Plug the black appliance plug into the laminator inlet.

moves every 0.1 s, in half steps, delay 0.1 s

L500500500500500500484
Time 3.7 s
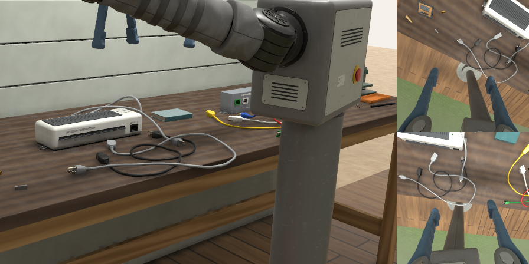C515 R508554677500600500549500587124e565506736 L456548607500600500549500587124e456505526

L494514513501504502500
L486538535502510503468
L479568553505518504500
L476592563505524504463
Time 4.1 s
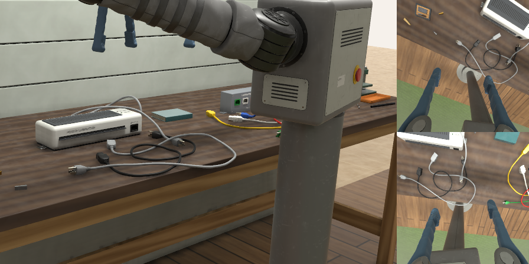C515 R508554677500600500549500587124e565506736 L454552610499600501551500586100e455506528

L476610563506528506500
L477618562507530507483
L480624558507530507500
L480626555509530506483
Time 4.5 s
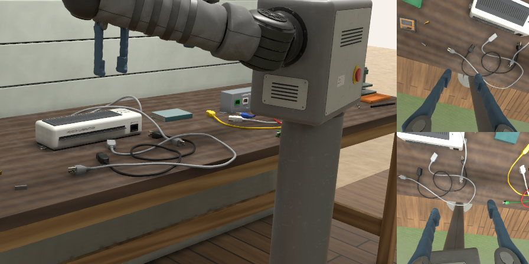C515 R508554677500600500549500587124e565506736 L450572621496600504566499575060e450516536

L481628549509530506500
L482628547509530506500
L484630543509530506500
L485630540510528508500
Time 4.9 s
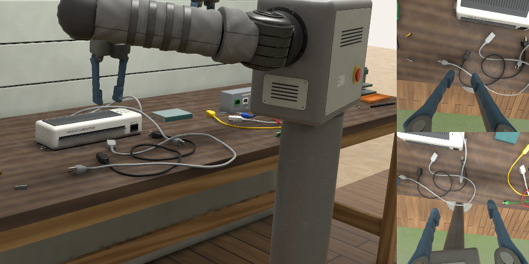C515 R508554677500600500549500587124e565506736 L447593629494599509578499563044e448527540

L486630535509528506500
L489622528507526507500e499574510
L491606520506522506500
L496584512506516506500
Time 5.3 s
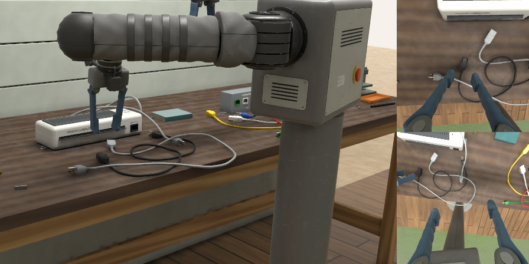C515 R508554677500600500549500587124e565506736 L445614634493599513586500551044e447539543

L497554507
L501528502
L500510500501502502500
hold
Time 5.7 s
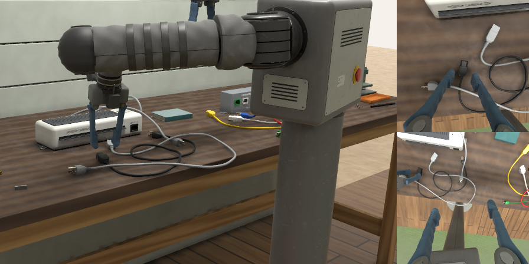C515 R508554677500600500549500587124e565506736 L445620635492598515588500547044e447543543

hold
L500502500
L500518500
L499534498
L500546500
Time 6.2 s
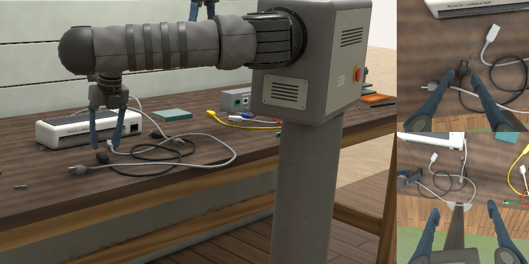C515 R508554677500600500549500587124e565506736 L445621635492598515588500547044e447543543

L500550500
L500544500
L499536498
hold
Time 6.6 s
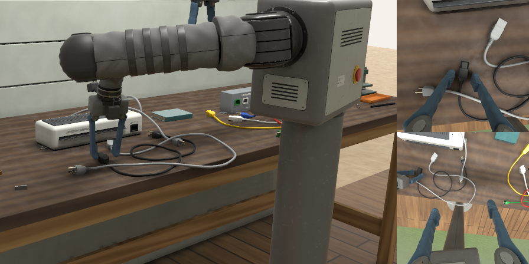C515 R508554677500600500549500587124e565506736 L445629635492598515588500547044e448548544

L500510500
hold
L500502500500500500460
L500500500500500500460
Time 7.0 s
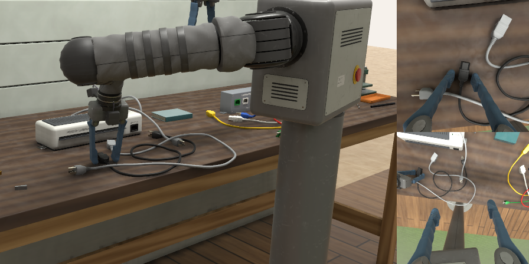C515 R508554677500600500549500587124e565506736 L445631635492598515588500547044e448549544

L500500500500500500460
L500500500500500500461
hold
hold
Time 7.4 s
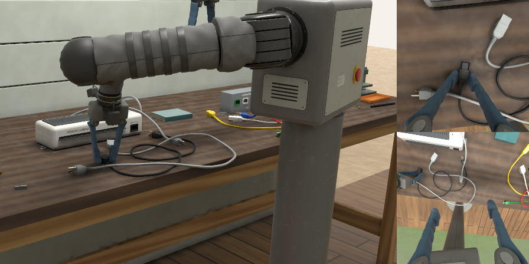C515 R508554677500600500549500587124e565506736 L445632635492598515588500547024e448549544

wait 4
L504478507
L509458518
L521442541499496498500
L534440561498492497500
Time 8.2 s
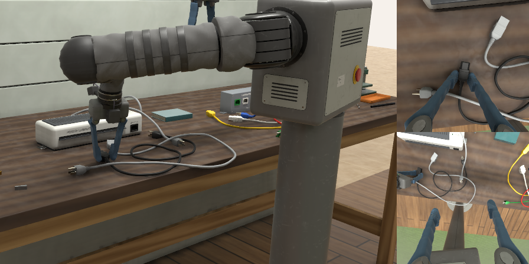C515 R508554677500600500549500587124e565506736 L446628637491598516588500547024e447546546

L545450583496488498500
L552460597496484498500
L557474609496484498500
L557484613496484498500e515502625
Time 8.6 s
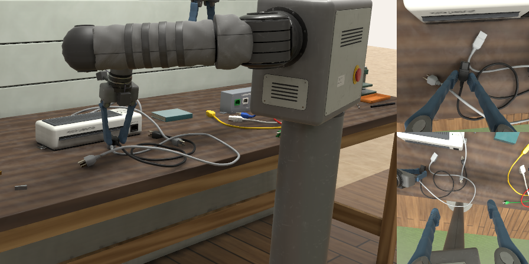C515 R508554677500600500549500587124e565506736 L452620648492599513585500552024e447543557

L556494616498484497500e523510627
L554500615499484498500e531514625
L549508616499484498500
L546512615499484498500
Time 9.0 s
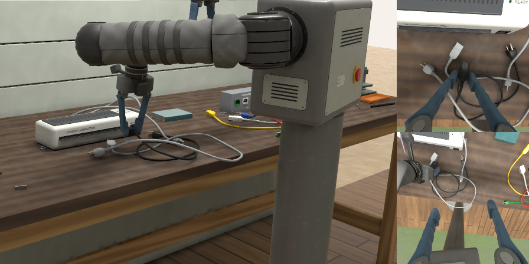C515 R508554677500600500549500587124e565506736 L462619669493599510580500561024e452544584

L539520608499486498500
L530524597499488498500
L517528579500490500500
L507528564500492500500
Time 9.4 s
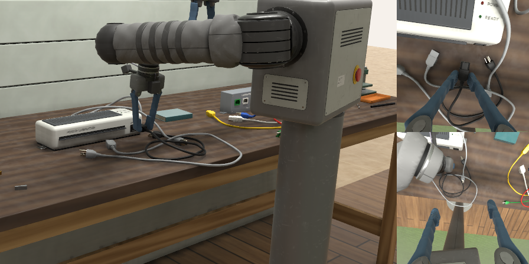C515 R508554677500600500549500587124e565506736 L468621685493599508575500566024e458546598

L499526543
L495520529
L493512516
L495506508
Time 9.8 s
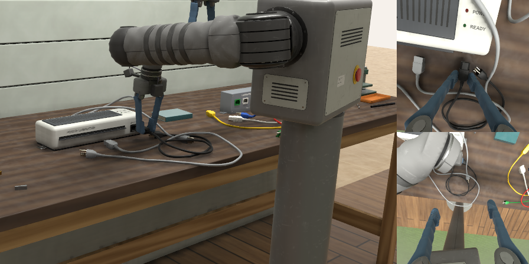C515 R508554677500600500549500587124e565506736 L468626694493599507573500568024e464549607

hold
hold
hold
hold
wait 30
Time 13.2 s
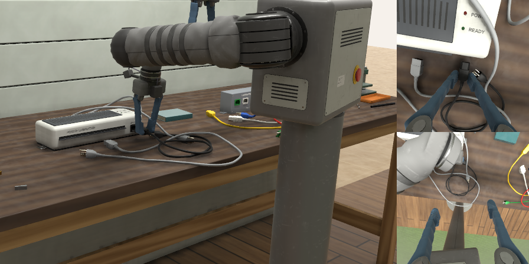C515 R508554677500600500549500587124e565506736 L468626694493599508573500568024e464549607

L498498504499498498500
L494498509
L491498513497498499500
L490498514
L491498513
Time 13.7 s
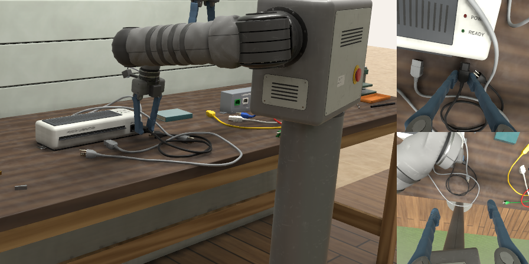C515 R508554677500600500549500587124e565506736 L467626696493600507573500569024e466548609

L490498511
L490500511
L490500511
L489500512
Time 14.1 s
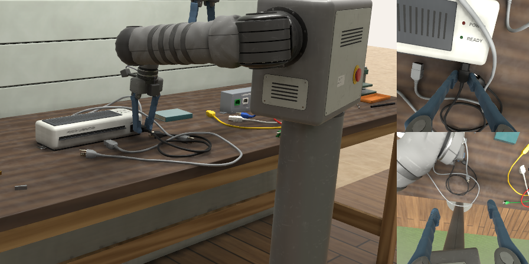C515 R508554677500600500549500587124e565506736 L465626697493600506573501569024e467548611

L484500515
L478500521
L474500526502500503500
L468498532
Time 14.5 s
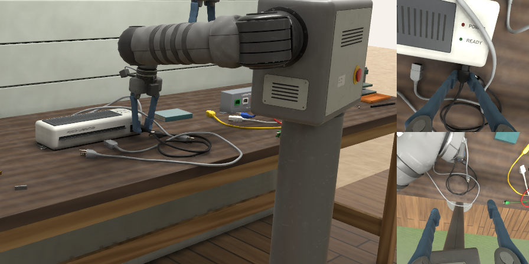C515 R508554677500600500549500587124e565506736 L465627698495600504572500569025e469548613

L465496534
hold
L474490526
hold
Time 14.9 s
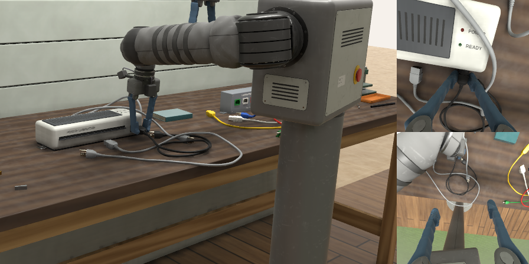C515 R508554677500600500549500587124e565506736 L464628699495600504572501569025e471549615

hold
hold
hold
hold
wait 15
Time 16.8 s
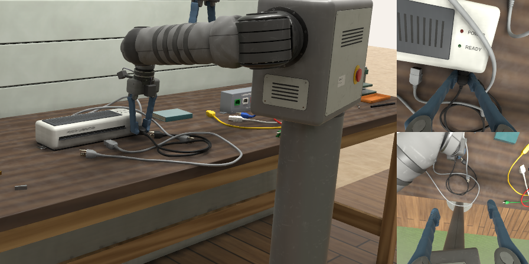C515 R508554677500600500549500587124e565506736 L463628699495600504572501569024e471549615

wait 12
L489494512504500502500
L498498501500500500500e496506493
L503502489
L506504480
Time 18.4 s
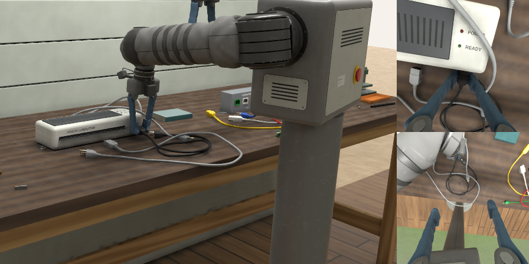C515 R508554677500600500549500587124e565506736 L463628699495600504573501569024e470549614

L506510468500498500500
L502514466
L497518469499498498500
L494520475499500498519
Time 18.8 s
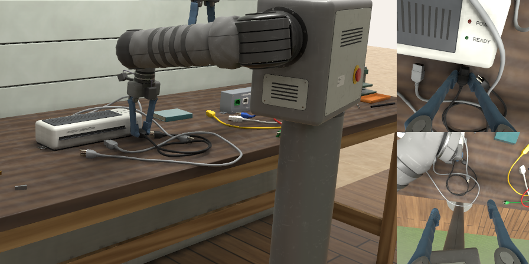C515 R508554677500600500549500587124e565506736 L464630694495600504572501569024e466551609

L495516484499500498500
hold
hold
hold
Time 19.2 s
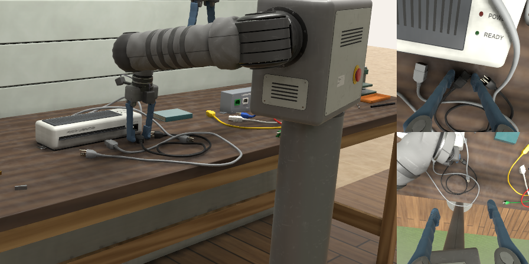C515 R508554677500600500549500587124e565506736 L463632692496600503572501569044e465552608

hold
hold
hold
R518500529 L503484498503508501500
R538500561 L503468493507516503500
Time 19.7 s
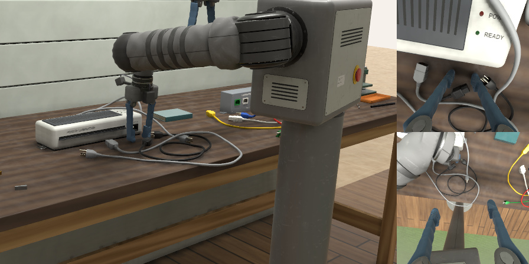C515 R508554677500600500549500587124e565506736 L463632692496600504572501569044e465552608

R558500596 L505458490512528504500
R568500608 L508462486513536506500
R566500609 L509470480516542507500
R561500596 L512476478516546507500
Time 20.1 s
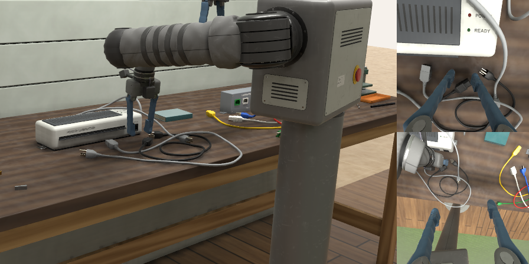C515 R519554694499600499549501587124e584508743 L464625690494599512584499554044e460548600

R542500566 L515482474518546505500
R521500534 L513486473518546505500
L517492470518546505500e471490435
L517496470518544505500e473480439
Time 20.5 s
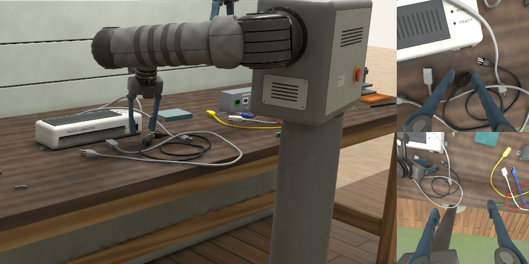C515 R524554702500600499549501587124e594509745 L467622686495597524595498530044e454547589

L521502473516544507500e478474446
L521508477515540505500e481470455
R500500500 L514508484512530504500e488478470
hold
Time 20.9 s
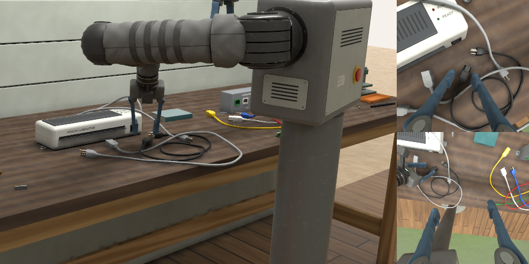C515 R524554702500600500549500587124e593509745 L470623682497594533600500507044e451543581

hold
L502500499
hold
hold
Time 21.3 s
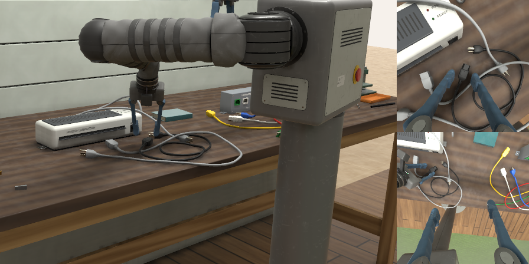C515 R524554703500600500549500587124e593509745 L470623681498594535600500505044e450542580

L500520500499500498496
L501536502
L501546502
L500540500e504514510
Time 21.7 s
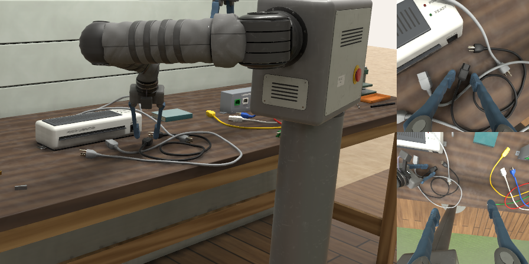C515 R524554703500600500549500587124e593509745 L470628681499594534600499504040e451545581

L500528500
hold
hold
L500500500500500500460
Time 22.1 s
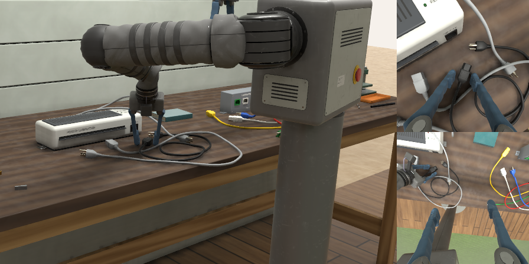C515 R524554703500600500549500587124e593509745 L470631681499594534600499504040e451546582

hold
hold
hold
hold
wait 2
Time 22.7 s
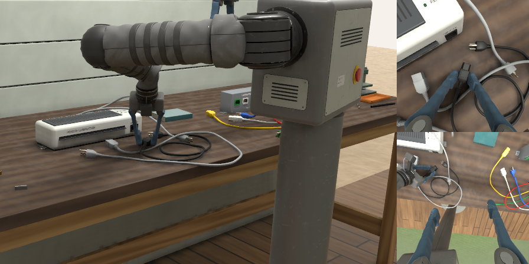C515 R524554703500600500549500587124e593509745 L470631681499594534600500504026e451546582

hold
hold
L501484502501488502500
L502470506501476502500
L504462514501464502500
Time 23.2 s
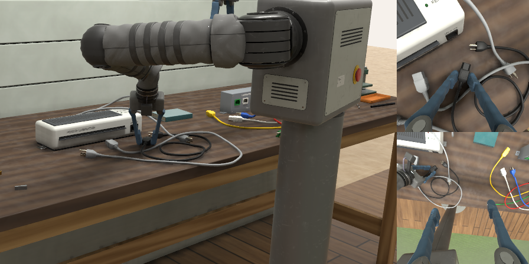C515 R524554703500600500549500587124e593509745 L470629682497594535600500510026e451545582

L506466520500456500500
L506478529500452500500
L502486534500452500500
L498496539501452502500
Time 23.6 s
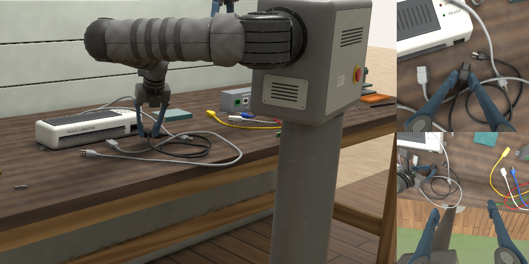C515 R524554702500600500549500587124e593509745 L471625686488594532594500535026e453542588

L494502539501452502500
L488506538501450502500
L484508534501452502500
L480506529503462501500
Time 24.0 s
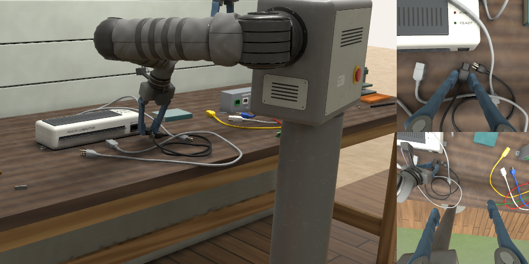C515 R524554703500600500549500587124e593509745 L469625692479594528581500559026e457543597

L482504523503474501500
L488502515500484500500
L494502509500492500500
hold
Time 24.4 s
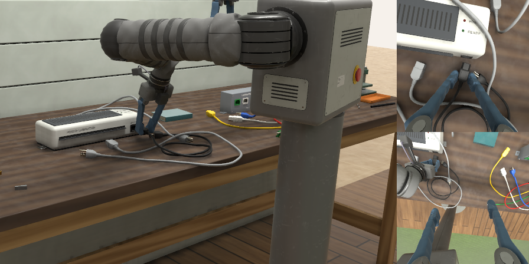C515 R524554703500600500549500587124e593509745 L467626695476594526573500568026e460544601

hold
hold
hold
hold
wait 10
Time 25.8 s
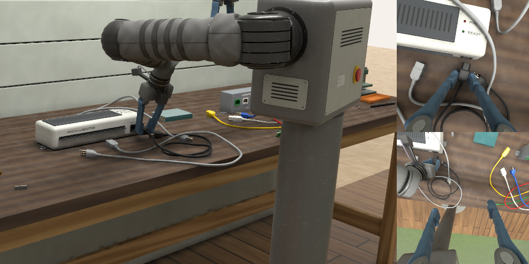C515 R524554703500600500549500587124e593509745 L467626695476593526573500569026e460544601

hold
hold
hold
hold
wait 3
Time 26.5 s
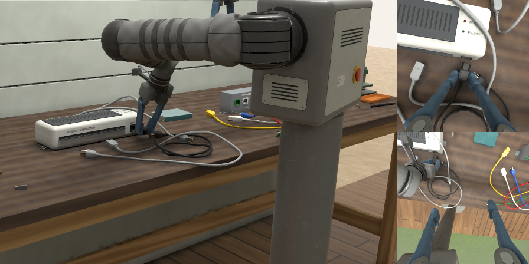C515 R524554703500600500549500587124e593509745 L467626695476593526573500569026e460544601

hold
hold
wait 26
L498500504500490500500
L494500509497482499500
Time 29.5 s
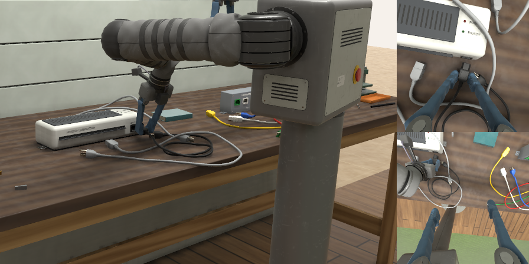C515 R524554703500600500549500587124e593509745 L467626695475593526572500569026e460544601

L493500511497478499500
L492498510497478499500
L495498508498484501500
hold
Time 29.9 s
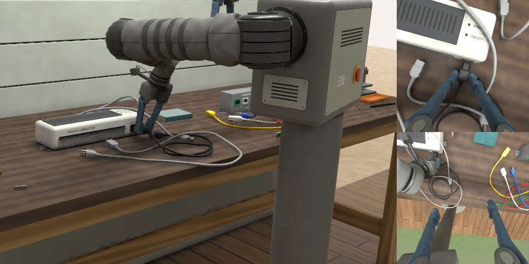C515 R524554702500600500549500587124e593509745 L466626697473594522564501576026e462544604

L498500501
hold
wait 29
L498500504
L494500506
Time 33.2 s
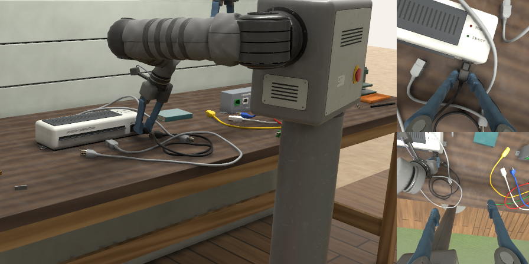C515 R524554703500600500549500587124e593509745 L465626697472594521563501578026e463543606

L492500510
L492500510
hold
hold
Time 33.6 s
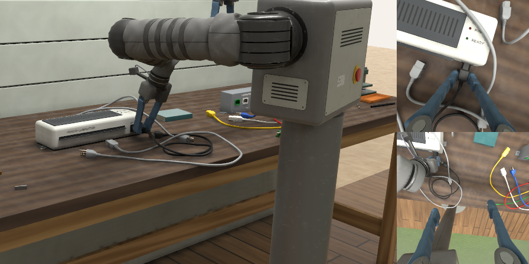C515 R524554702500600500549500587124e593509745 L464626698472594521563501578026e463544607

hold
L498500501
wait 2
L494500506501500502500e500510500
L488500510
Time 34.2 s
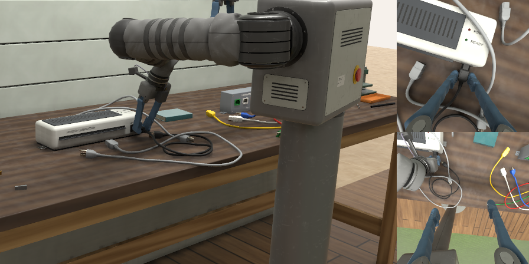C515 R524554702500600500549500587124e593509745 L464626699472594521563501578026e463544607

L484500515
L479500520503500501500
L478500521
L476500522504500502500
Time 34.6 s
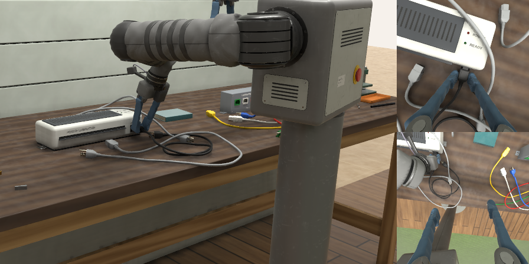C515 R524554702500600500549500587124e593509745 L463626700473594521563501578025e464545607

L478500521
hold
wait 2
L473500524
L470500528
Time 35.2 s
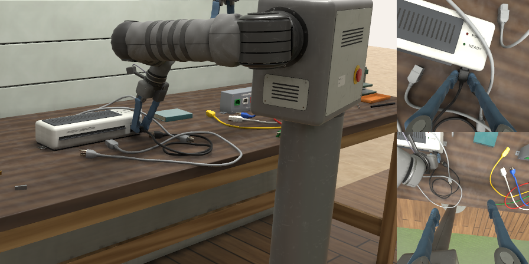C515 R524554702500600500549500587124e593509745 L463626701473594521563501577025e464545608

L470500528
hold
L476500522
hold
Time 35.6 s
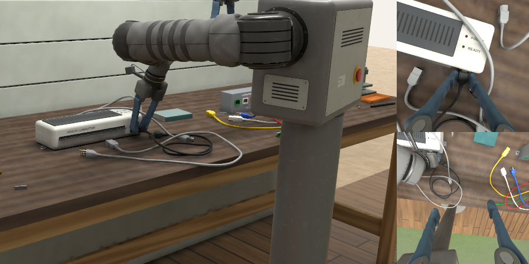C515 R524554702500600500549500587124e593509745 L462626702473594520564502577026e465545609

hold
L485498514506506501500
L490498506503516498500
L493498504502520496500
L496498500501516497500
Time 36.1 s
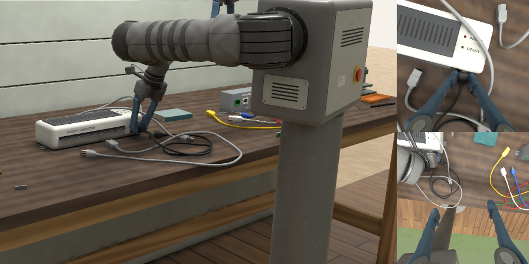C515 R524554702500600500549500587124e593509745 L461626702475594522567501574025e464545608

L493498504502510499500
L492498510
L486498516503502501500
L481498519504502502500
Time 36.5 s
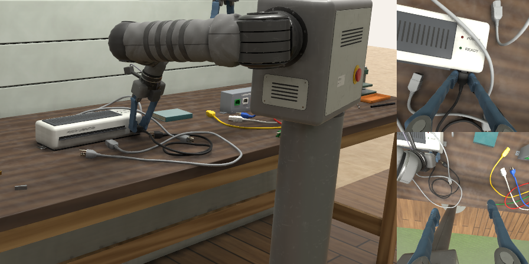C515 R524554702500600500549500587124e593509745 L461626702478595523572500569025e463545606

L481498519
hold
hold
L479498520
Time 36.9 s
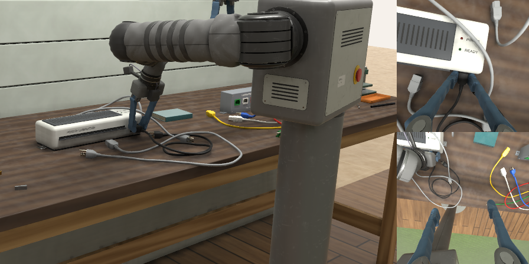C515 R524554702500600500549500587124e593509745 L461626702478595523573500569024e463545606

L477498524
L475498525
hold
hold
L475498525505498504500
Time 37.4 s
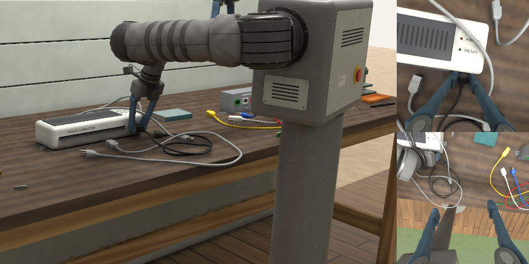C515 R524554702500600500549500587124e593509745 L461626702478595523573500568024e464545607

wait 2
L485498514504498502500
L496498505
L500500500503498501500
L502500499
L503500498500500500500
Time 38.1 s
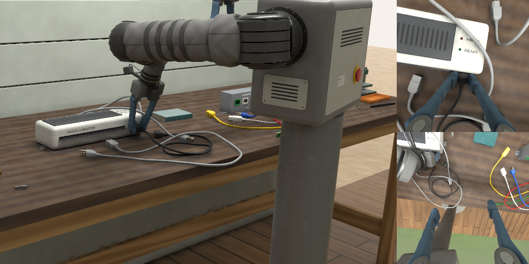C515 R524554703500600500549500587124e594509745 L461626702478595524573500569025e463545606

hold
R500500500
hold
hold
L503500498500500500513
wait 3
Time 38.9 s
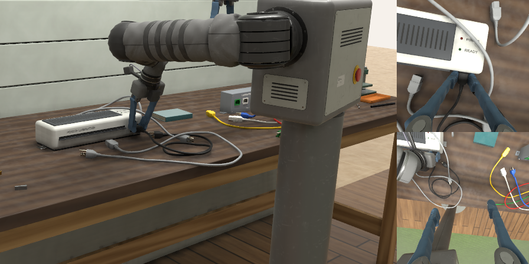C515 R524554703500600500549500587124e593509745 L461626702478594524573500568027e463545606

hold
hold
L501484494
L502456485
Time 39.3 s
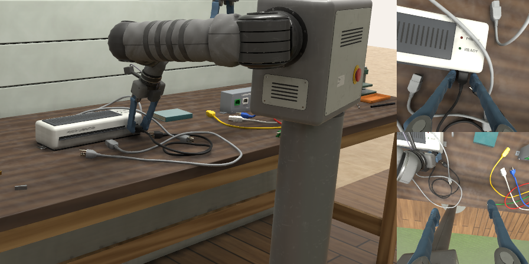C515 R524554703500600500549500587124e593509745 L461626702478594524573500569038e463545606

L498430466499494498500
L490420447497484495500e470450455
L480426427496474490512
L470442415495464489500
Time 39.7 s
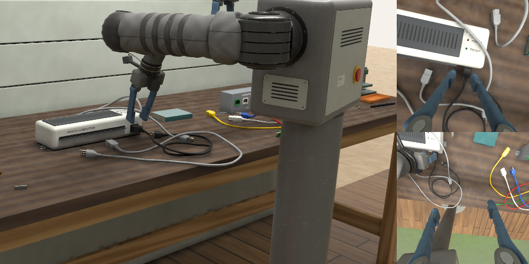C515 R524554703500600500549500587124e593509745 L460614694478595522568499573038e458537599

L462460406495458489500
L455474403494456487500
L453488402494454487500
L450496402494454487500
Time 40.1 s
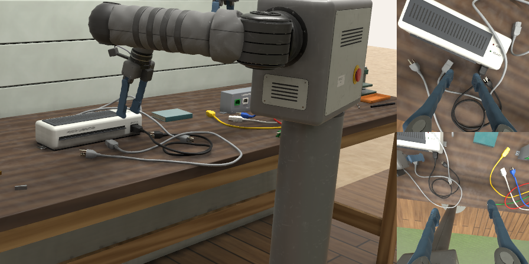C515 R524554703500600500549500587124e594509745 L454609681479597516551497586050e454534591

L448506403493454488500e478506431
L447514404493454488500
L446522406494456487500
L445528409494456487500
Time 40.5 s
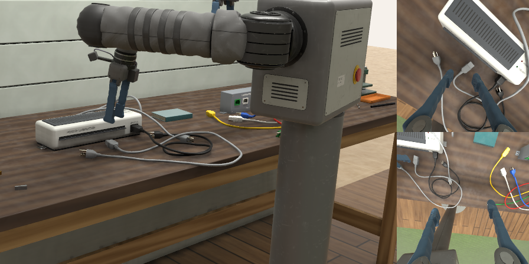C515 R524554703500600500549500587124e593509745 L444610663484598507524497597050e449534576

L447534413494456487500
L449542419495456489500
L455544432495464492500
L463540448496474493500
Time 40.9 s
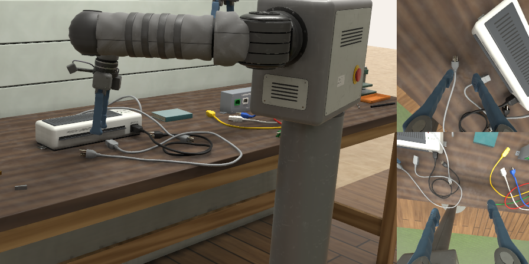C515 R524554703500600500549500587124e593509745 L437615651489599502502498600050e447537568

L474530467498484497500
hold
L493508493
hold
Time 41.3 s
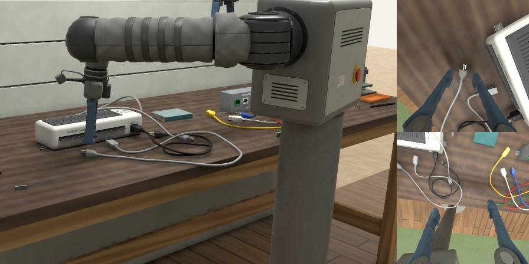C515 R524554703500600500549500587124e593509745 L432620645491600500492500600050e447540564

hold
L500500500
L500502500
L501518502
L501534502
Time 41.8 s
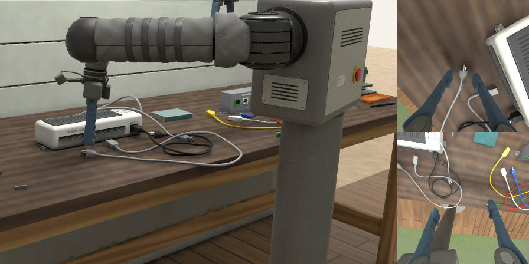C515 R524554703500600500549500587124e593509745 L432621645491600500492500600050e447540564

L500548500
L500550500
L500544500
L500536500
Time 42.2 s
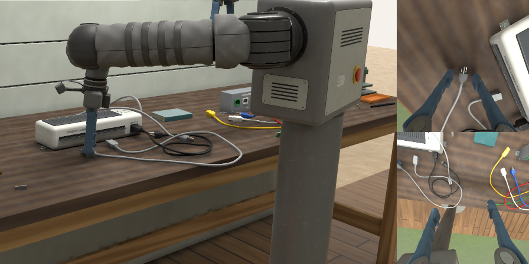C515 R524554703500600500549500587124e593509745 L433629645491600499492500600050e447545565

L500522500
hold
hold
L500500500500500500460
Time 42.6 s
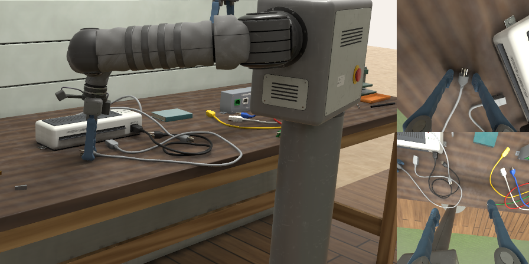C515 R524554703500600500549500587124e593509745 L432632645491600499492500600050e448546565

L500500500500500500460
L500500500500500500460
hold
L500500500500500500462
hold
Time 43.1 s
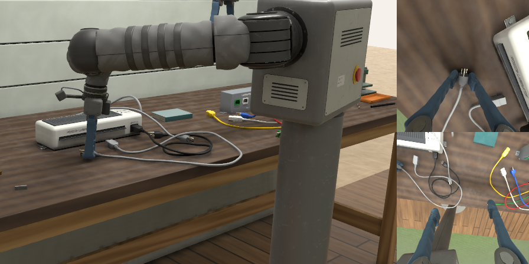C515 R524554703500600500549500587124e593509745 L432632645491600499492500600024e448546565

hold
hold
L498484478500492500500
L495470454500484500500
L491464425500470500500e495486428
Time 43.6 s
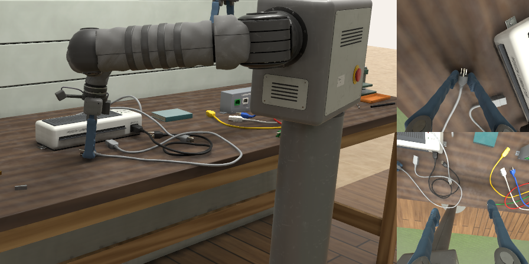C515 R524554703500600500549500587124e593509745 L432630642491600499489500599024e447545562

L491472411499460498500
L493484403499454498500
L494496400499450498500
L498508400500450500500
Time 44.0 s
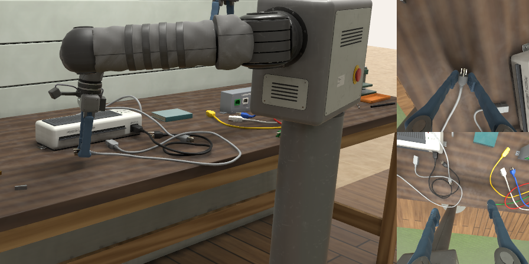C515 R524554703500600500549500587124e594509745 L431626629492600498469500595024e447544552

L499520404500454500500
L502528421500464500500
L502530440499478498526
L502522466
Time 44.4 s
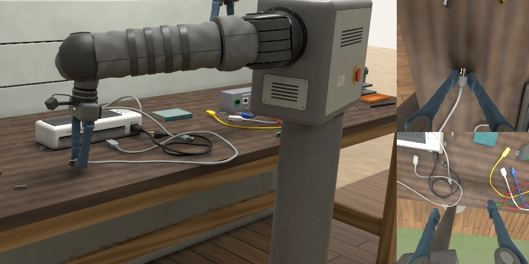C515 R524554703500600500549500587124e593509745 L431630613493600496445499584024e449546536

hold
hold
hold
hold
L500494500
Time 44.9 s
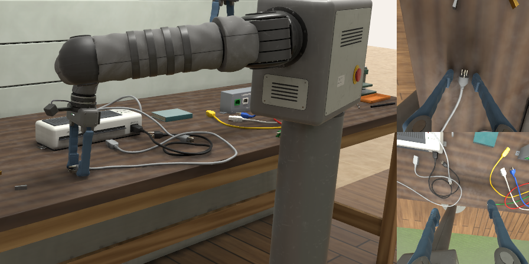C515 R524554703500600500549500587124e593509745 L431631611493600495444500583050e449547534

L500466500
L500430500
L500392500
L500374500500498500500
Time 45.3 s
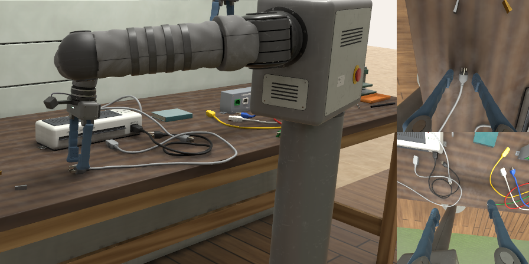C515 R524554703500600500549500587124e593509745 L431622611493600496444500583050e449542533

L500372500
L500386500
L500422500
L500460500
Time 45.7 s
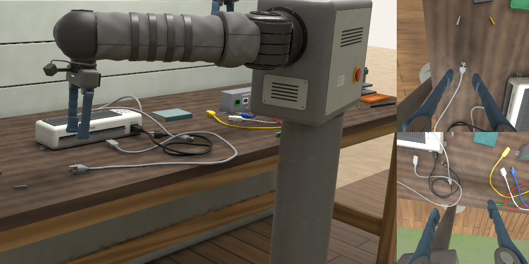C515 R524554703500600500549500587124e593509745 L431603611492600496443499582050e449532532

hold
hold
hold
hold
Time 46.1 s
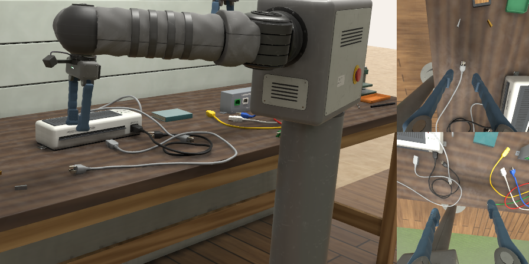C515 R524554703500600500549500587124e593509745 L431602611493600495443500582050e449531532

L500500500
hold
hold
hold
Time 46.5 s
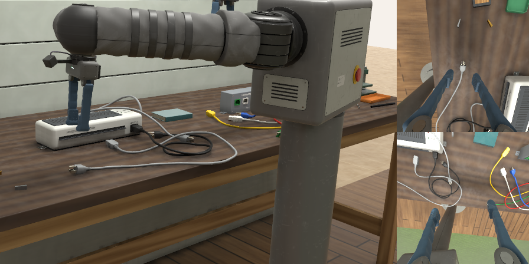C515 R524554703500600500549500587124e593509745 L431602611493600495443500582050e449531532

hold
hold
hold
hold
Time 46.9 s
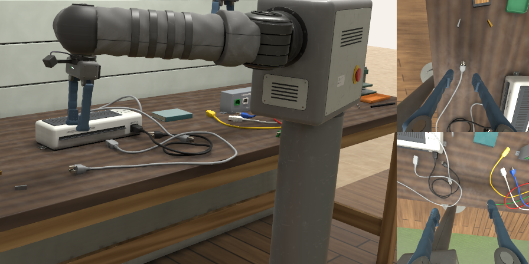C515 R524554703500600500549500587124e593509745 L431601611493600495443500582050e449531532

done
